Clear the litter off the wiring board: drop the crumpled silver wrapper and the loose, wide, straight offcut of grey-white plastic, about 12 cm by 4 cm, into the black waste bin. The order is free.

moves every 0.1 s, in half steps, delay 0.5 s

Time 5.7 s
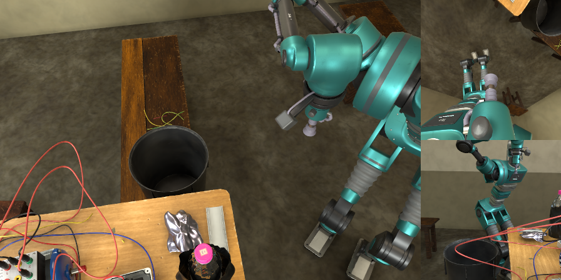C554 R542632350500600500420500559040e533590420

hold
R493508496500502500500
R481518492500504500500
R465534482500506500500
R448552474500510500500
R437564470500512500500
R432568467500514500500
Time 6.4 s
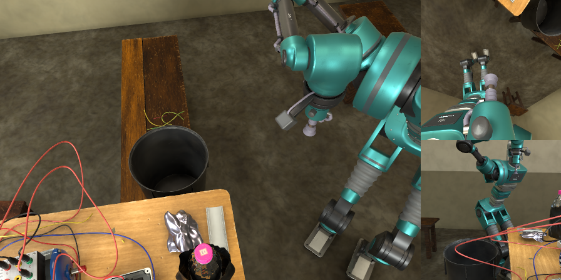C554 R542632350500600500420500560040e533590420

R430570466500514502500
R430570466500514502500
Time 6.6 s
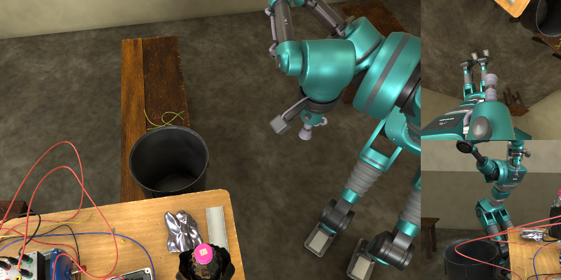C554 R539635349500600500421500561040e533591419

R430570466498514500500
R430572464498514502500
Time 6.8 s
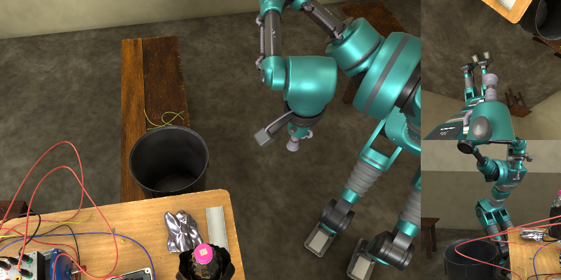C554 R533641346501600500424500564040e531592417

R432574465500514502500
R435576468500512502500
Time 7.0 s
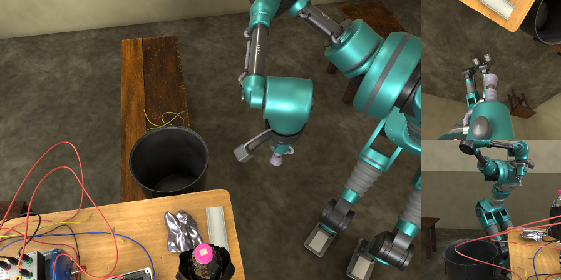C554 R525649342501600501427500568040e528593413

R443574471498512502500
R454568478498512500500
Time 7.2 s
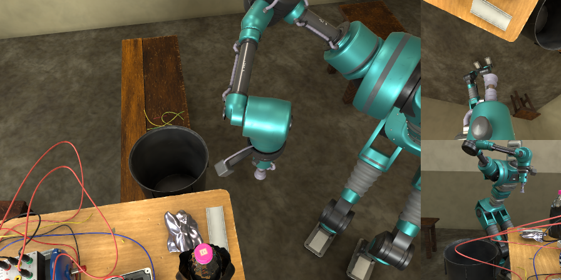C554 R517656338501600501431500572040e525595408

R469552483498510500500
R482534488498508502500
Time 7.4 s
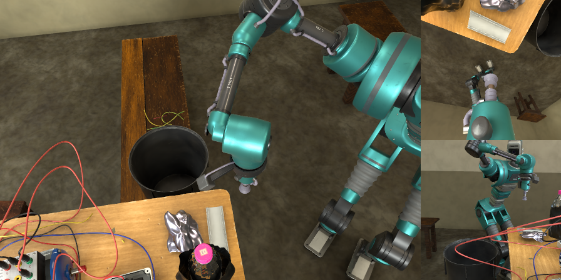C554 R510665335500600501435500576040e523597402

R489520494
R495512497500502500500
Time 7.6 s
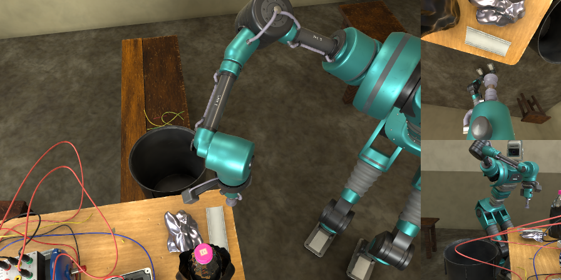C554 R503673331500600501438500579040e520601396

R496506499500502500500
R498502500
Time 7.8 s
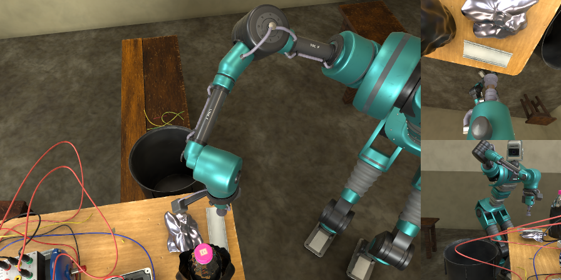C554 R498680329501600501442500581040e519605391

hold
hold
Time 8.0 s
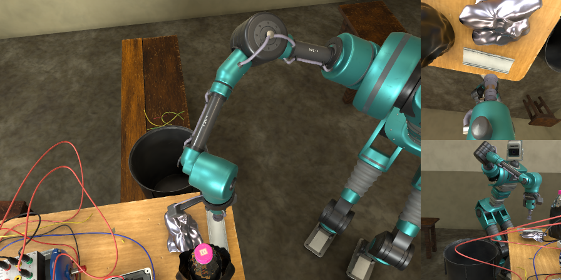C554 R497683328500600500444500583040e518607388

R500512498500500500460
R501524496
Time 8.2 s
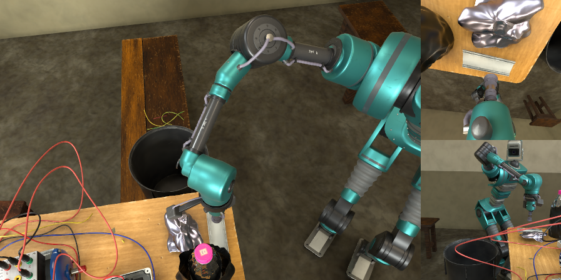C554 R496684328500600500444500583040e518608387

R501538494
R499546496
R498542498
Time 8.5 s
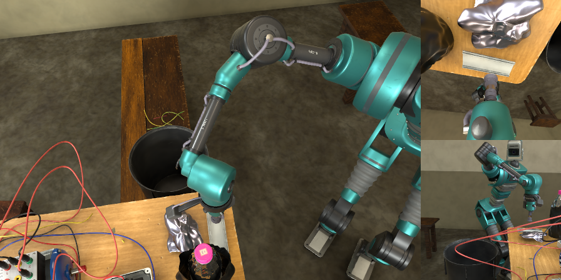C554 R496684328500600500445500583040e518608387

R500532498
R502524500
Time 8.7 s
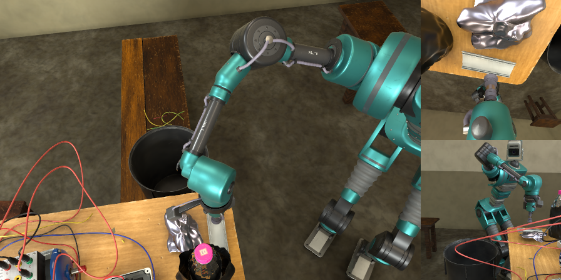C554 R496686328500600500445500583040e517608387

R500518500
R500512500
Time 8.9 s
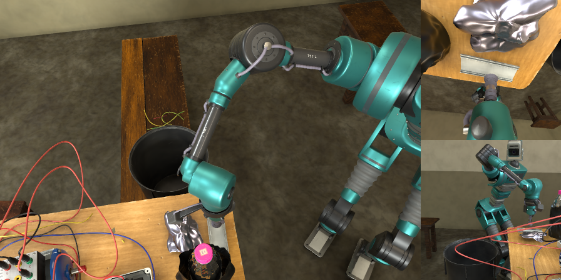C554 R496691327500600500445500583000e517610385

hold
hold
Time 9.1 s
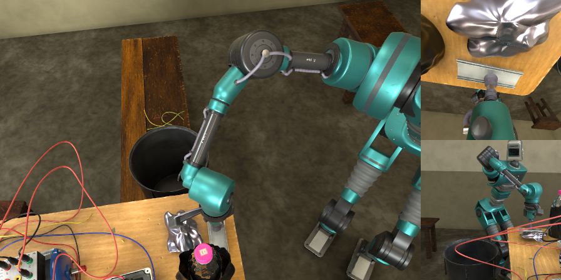C554 R496695327500600500445500583000e516613384

R500492500
R500478500
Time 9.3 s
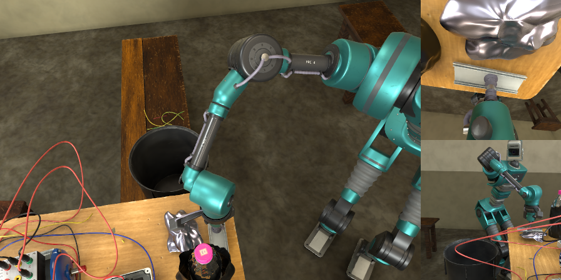C554 R496698327500600500445500583000e516614383

R500458500
R500448500
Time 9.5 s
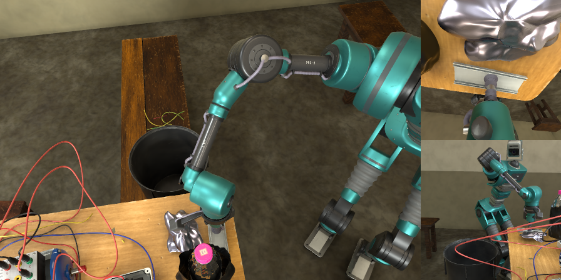C554 R496698327500600500445500583000e516614383

R500454500
R500468500
R500484500
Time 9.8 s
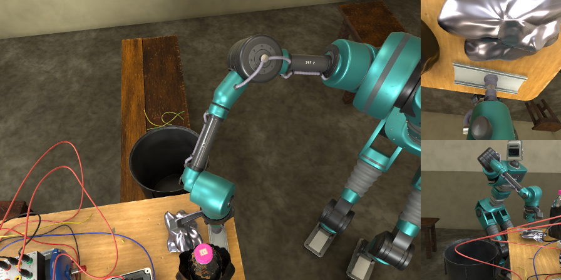C554 R496697327500600500445500583000e516614383

hold
hold
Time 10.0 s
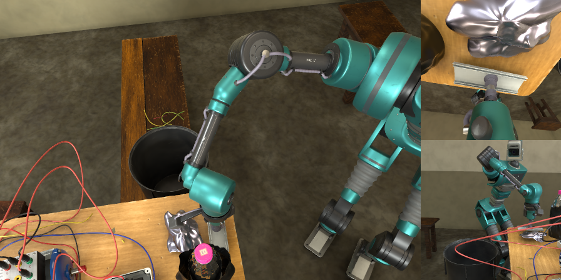C554 R496693327500600500445500583000e517612384

R491498514500506500500
R481498531500512500500
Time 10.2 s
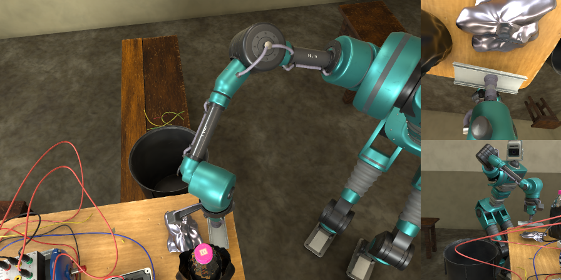C554 R496688327500600500445500583000e517610385

R470498553500520500500
R460498571500526500500
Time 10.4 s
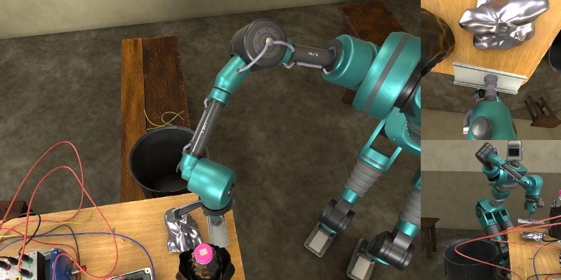C554 R496686327500600500445500583000e517609386

R455498584500532500500
R452498588502534500500
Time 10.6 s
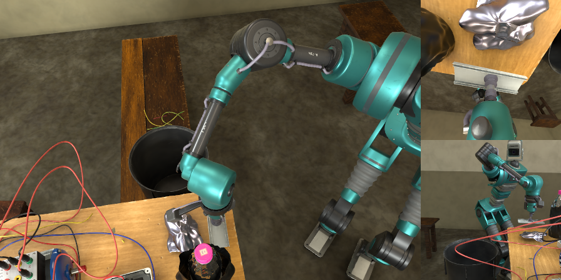C554 R496686327500600500445500584000e517609386

R450498589502534500500
R448498589502534500500
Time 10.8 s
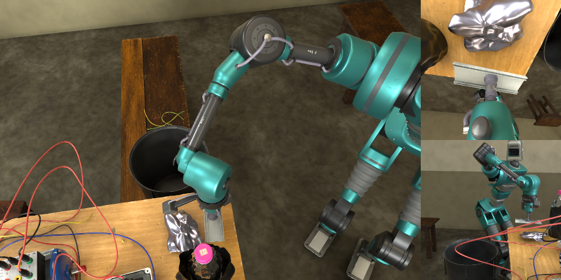C554 R493686332500600500450500587000e517609389

R448498589500534500500
R450500587500534500500
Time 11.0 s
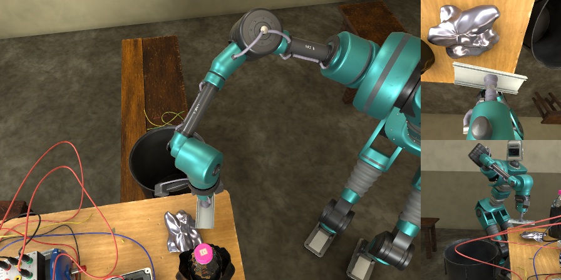C554 R488685340500600499460501592000e517609395

R453506582502536500500
R457514577502536500500
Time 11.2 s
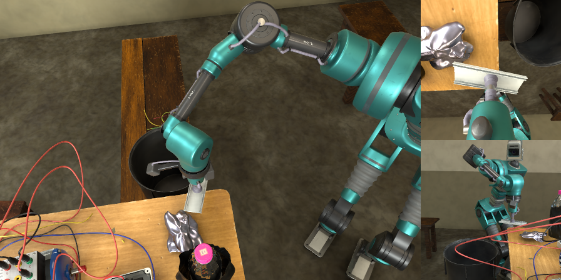C554 R483685350500600500473500596000e517611403

R463526568502534500500
R467538558502532500500
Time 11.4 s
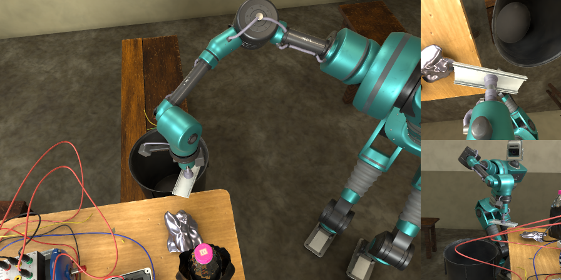C554 R477685360500600500485500599000e518613409

R471560549500520500500
R475578542500508502500
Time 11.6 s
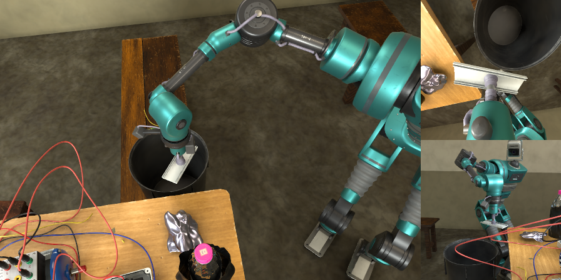C554 R472685370500600499499501600000e519615415

R483586531
R490584516
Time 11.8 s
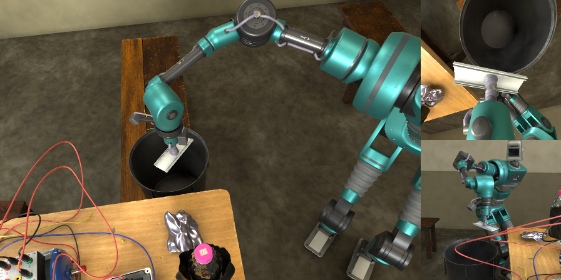C554 R467687378500600500513500599000e519618418

R497568505
R500546500
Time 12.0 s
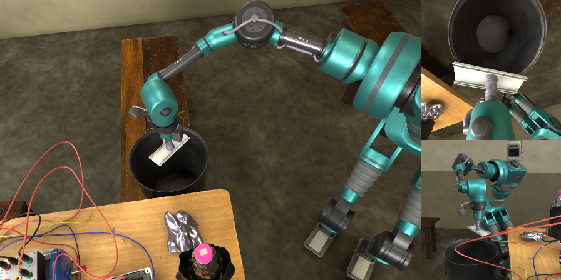C554 R464692384501600500524500597000e519621419

R500522500
hold
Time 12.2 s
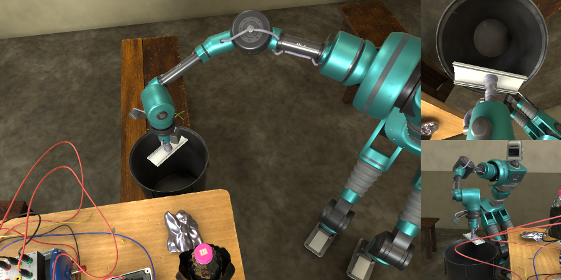C554 R461701388500600500525500597000e518624418

hold
R502486500500500500530
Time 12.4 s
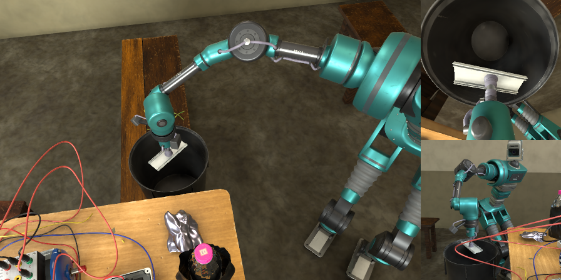C554 R461710390500600501525499597000e517628415

R502472500
R500464498500498498500
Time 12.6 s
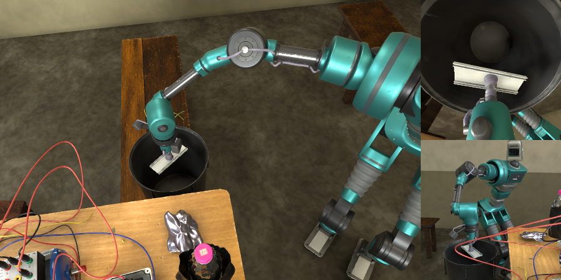C554 R461714390500600500525500597000e516631413

R500456498
R502438492500494500500
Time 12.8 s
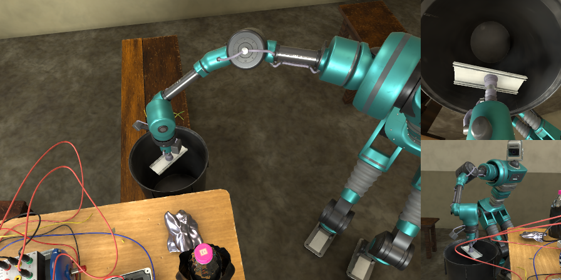C554 R461714390500600500525500597000e516631413

R503420484500490500500
R506410471500488500500
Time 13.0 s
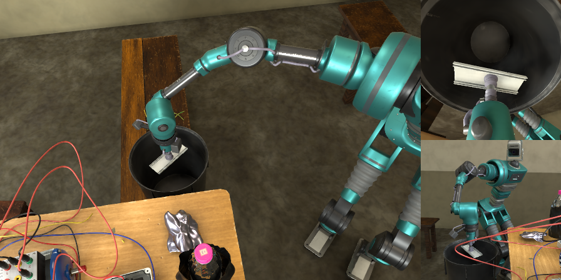C554 R461712390500600500525500597000e516631413

R512410455500488500500
R518422438500486500500
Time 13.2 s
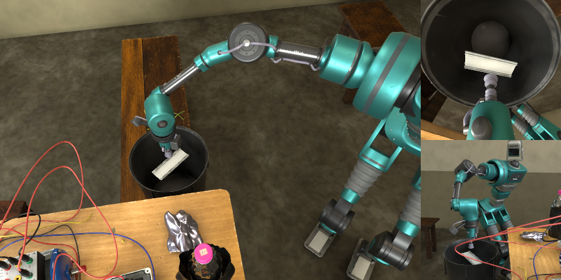C554 R461708390500600500524500597040e517629415

R519438422500486498500
R522458409500486498500
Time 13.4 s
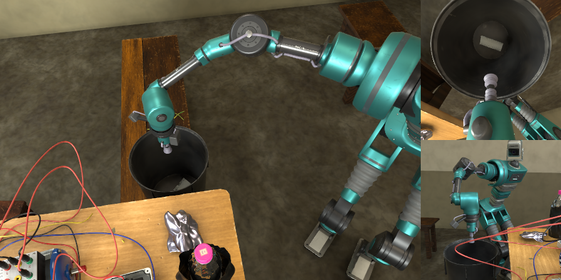C554 R461700388500600500522500598040e518626417

R524478401500486500500
R526492399500488500500
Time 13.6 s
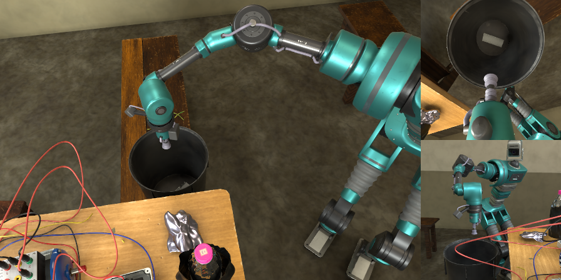C554 R462690384500600500517501599040e519622419

R526500399500488500500
R525504397500488500500
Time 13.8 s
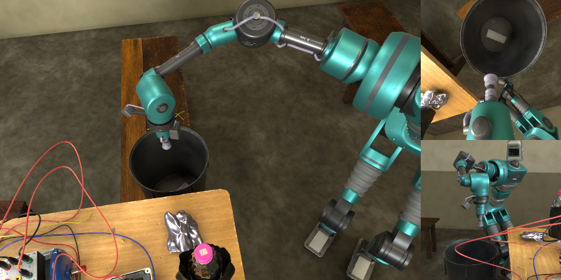C554 R464682377499600500512500599040e519618417

R524504399498490500500
R523504403498490500500
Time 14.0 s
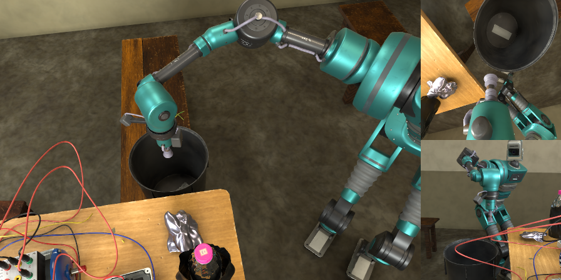C554 R466678367500600500506500600040e518614412

R521504412500490500500
R517504432500492500500
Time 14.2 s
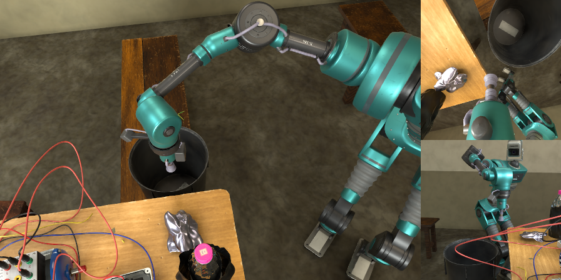C554 R469678355500600501502499600040e517611404

R512502455
R505500479498498500500
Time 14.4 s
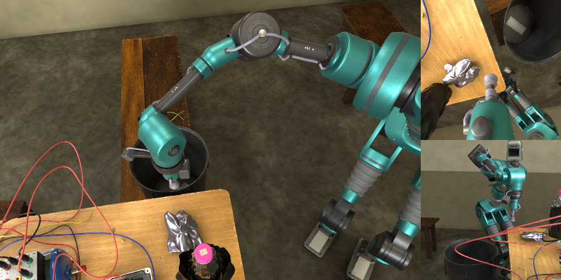C554 R472678344500600501497499600040e517610395

R501500494
hold
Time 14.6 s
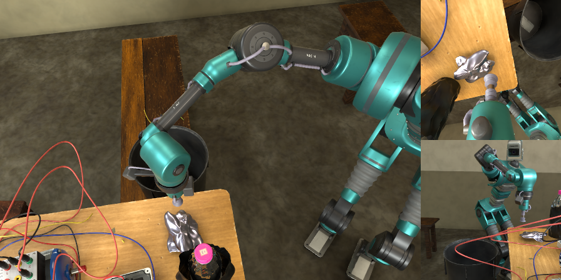C554 R474679333500600500494500600040e517611387

hold
hold
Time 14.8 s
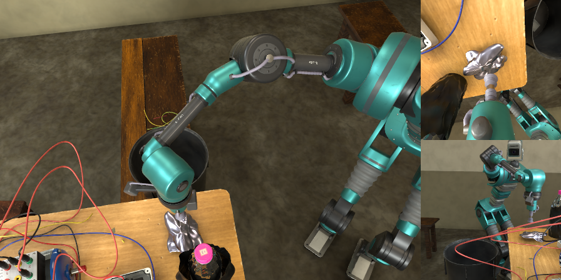C554 R476679327500600501491499600040e517612380

R500500500
R498508498500500500460
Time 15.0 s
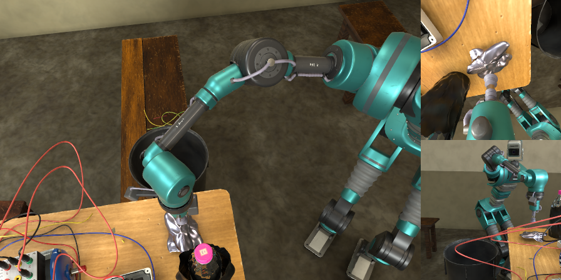C554 R476679325500600500491500600040e517612378

R497524495
R497538495
R499546496
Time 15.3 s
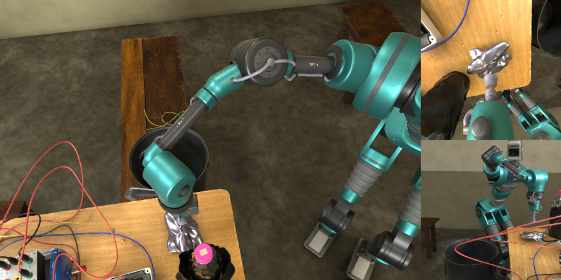C554 R476679325500600500490500600040e517612378

R500542498
R500534500
R500522500
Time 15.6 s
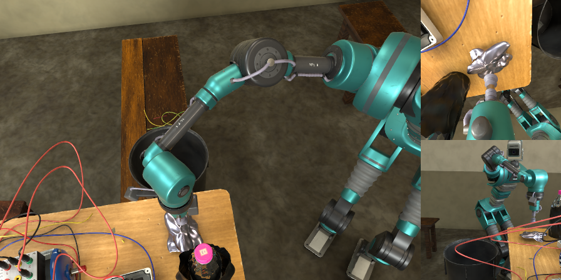C554 R476680325500600500491500600040e517613378

hold
hold
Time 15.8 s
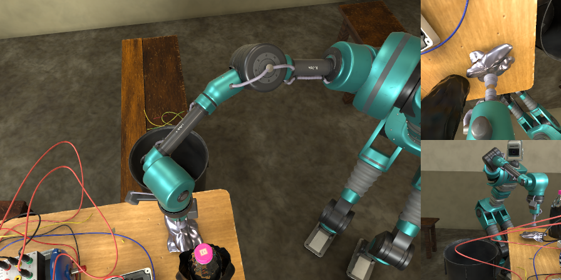C554 R476684324500600500490500600000e517615377

hold
R500496502
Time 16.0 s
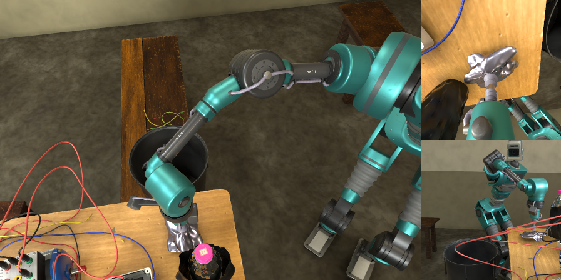C554 R476689324500600500490500600000e517617376

R500484502
R500468500
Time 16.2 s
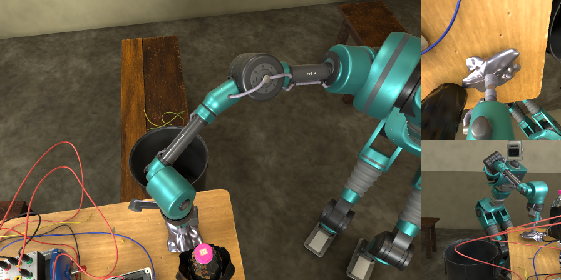C554 R476691324500600500491500600000e516619375

R500458500
R500464500
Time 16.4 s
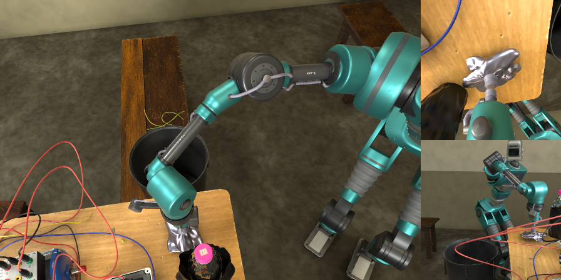C554 R476691324500600499491501600000e516619375

R500474500
R500486500
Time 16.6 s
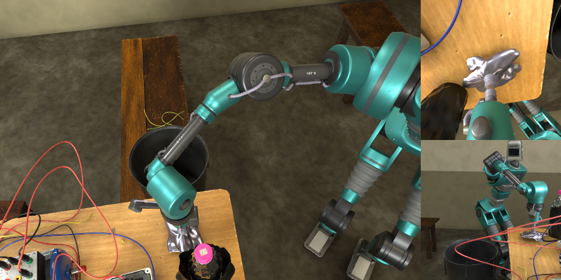C554 R476691324500600499490501600000e516618375

hold
hold
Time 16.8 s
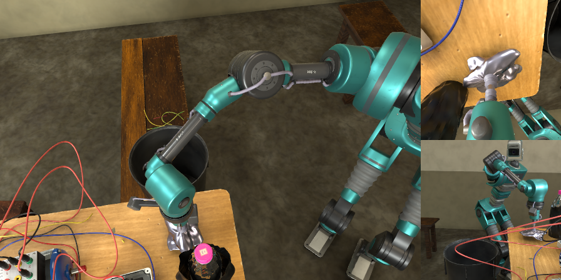C554 R476687324500600500490500600000e517617376

hold
R497500516500502500500
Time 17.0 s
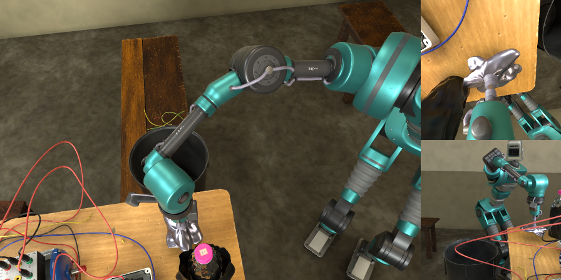C554 R476683324500600500491500600000e517615376

R492500537500506500500
R484498562500510500500
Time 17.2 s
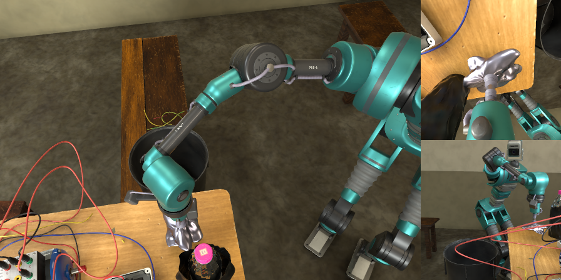C554 R476681324500600500491500600000e517614377

R480496584500512500500
R477496597500514500500
R475498603502516500500
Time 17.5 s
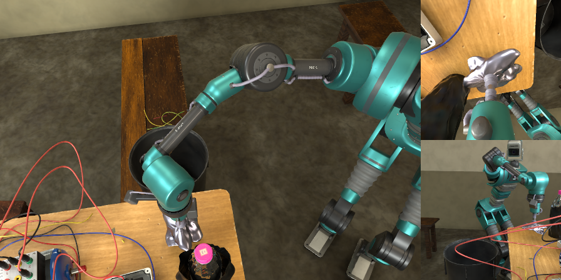C554 R476681324500600500491500600000e517614377

R475498603502516500500
R475498603500516498500
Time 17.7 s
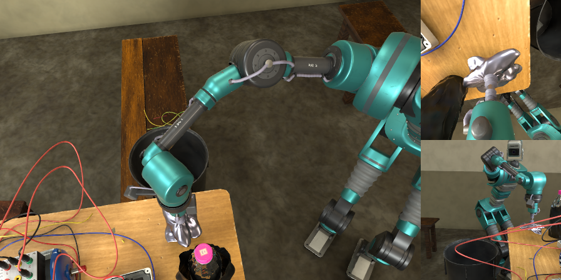C554 R475681328500600500493500600000e517613380

R475502603500516498500
R475510603502518500500
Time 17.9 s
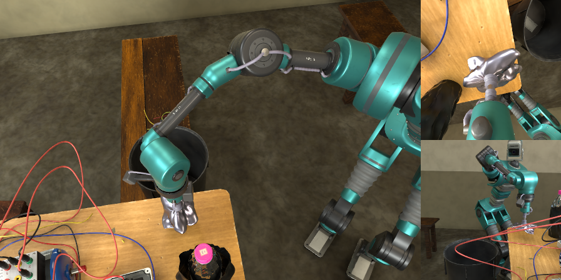C554 R473681337500600500497500600000e516612387

R477526597502520500500
R478546589502520500500
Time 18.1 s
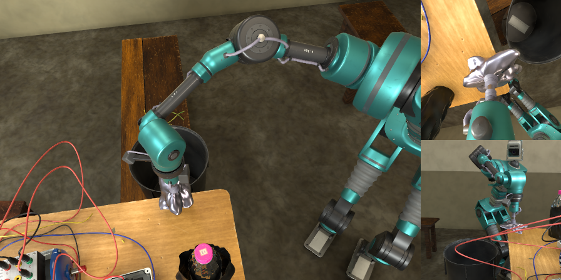C554 R470681348500600500503500600000e516612396

R482568572
R487586552
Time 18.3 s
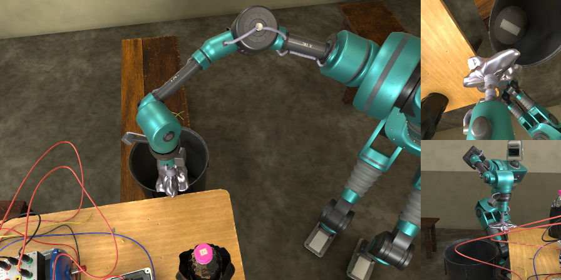C554 R467680360500600499509501600000e517613405

R491592531
R497590516
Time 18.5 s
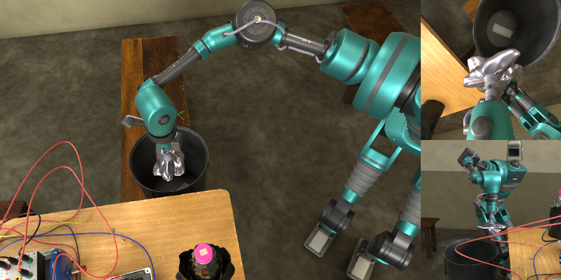C554 R465681371500600499516500599000e518615412

R499570506
R500546500
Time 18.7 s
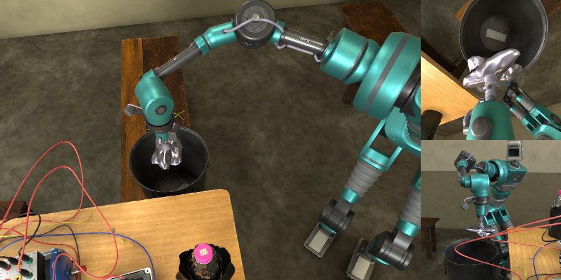C554 R463686381500600500524500597000e519619417

R500524498
hold
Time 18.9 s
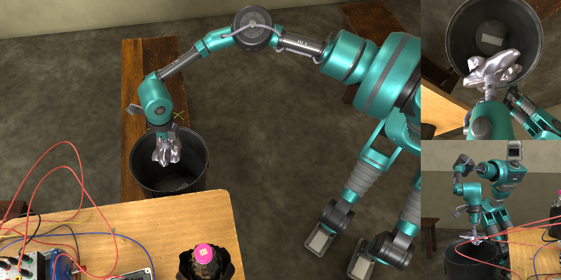C554 R461696387501600500525499597000e518623418

R500500500
hold
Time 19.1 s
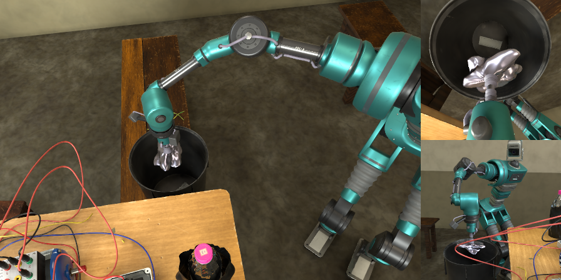C554 R461706389501600501525499597000e517627415

R500498500500502500530
R500488500
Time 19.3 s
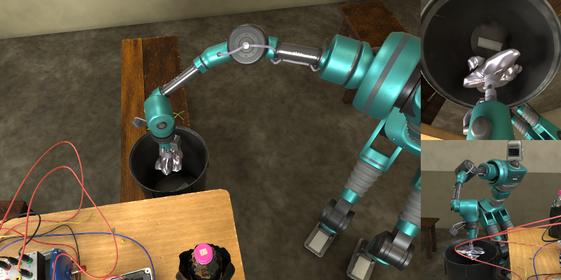C554 R461711389500600501525499597000e516630413

R500476500
R500466500
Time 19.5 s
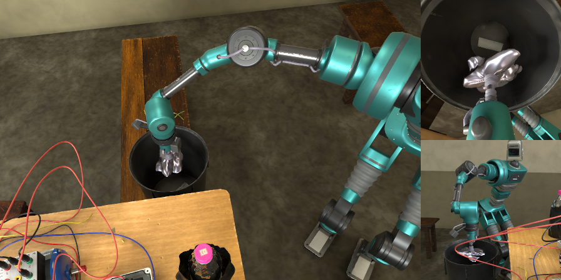C554 R461712389500600500524500597000e516630413

R500458500
R500442500
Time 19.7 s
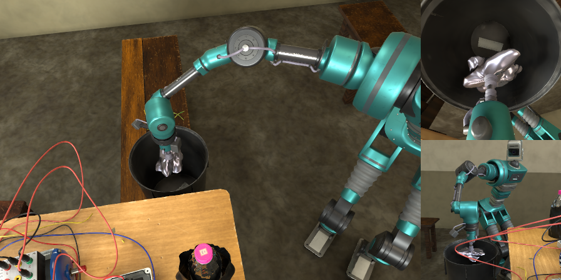C554 R461712389500600500525500597000e516630413

R500424500
R500414500
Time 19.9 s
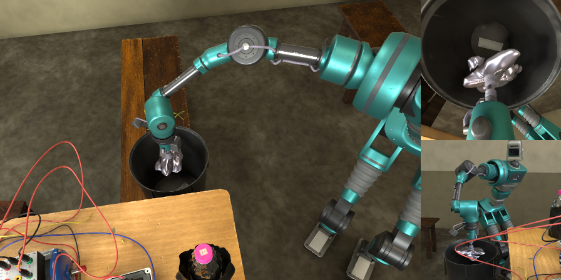C554 R461710389500600500525500597040e516629414

R500416500
R500434500
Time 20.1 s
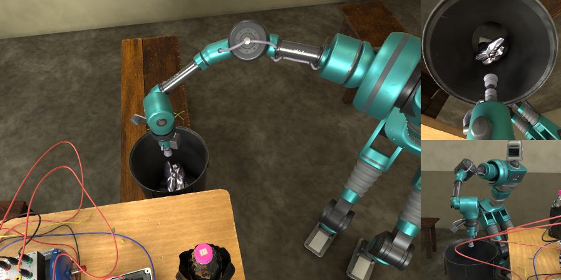C554 R461706389500600500525500597040e517628415

R502456500
R500478500
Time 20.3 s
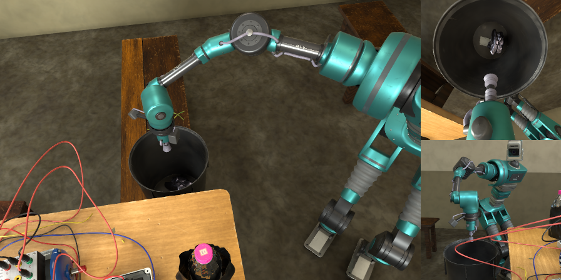C554 R460699389500600500525500597040e518625417

R500494500
hold
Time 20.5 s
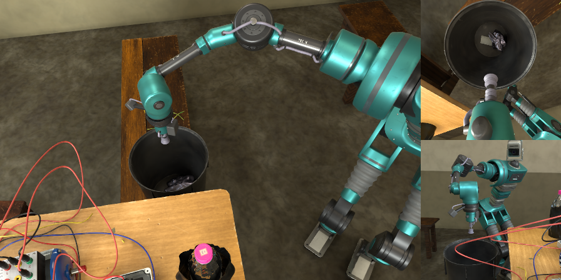C554 R460689389500600500525500597040e519622420

hold
hold
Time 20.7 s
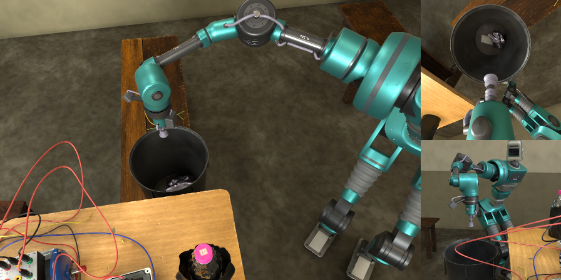C554 R461683389500600500525500597040e520620421

hold
hold
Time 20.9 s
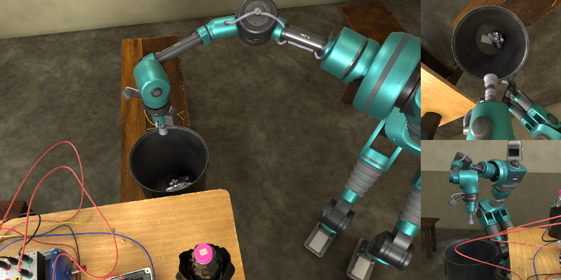C554 R461681389500600500525500597040e521619422

hold
hold
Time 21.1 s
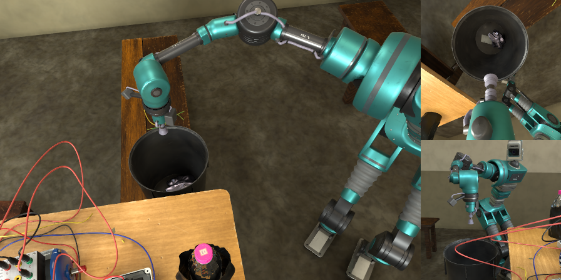C554 R461681389500600500525500597040e521619422

hold
hold
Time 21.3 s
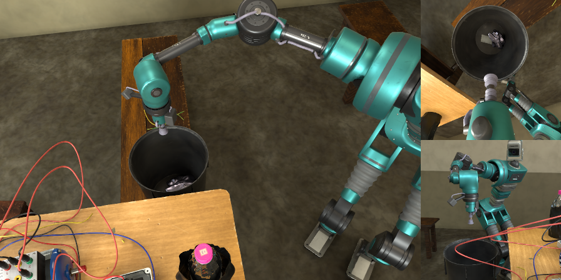C554 R461681389500600500525500597040e521619422

hold
hold
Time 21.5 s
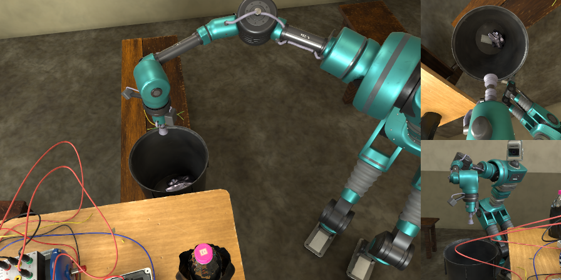C554 R461681389500600500525500597040e521619422

hold
hold
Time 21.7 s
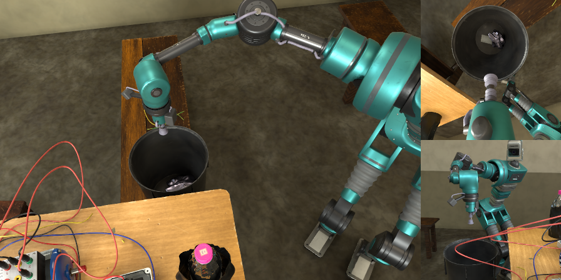C554 R461681389500600500525500597040e521619422

done
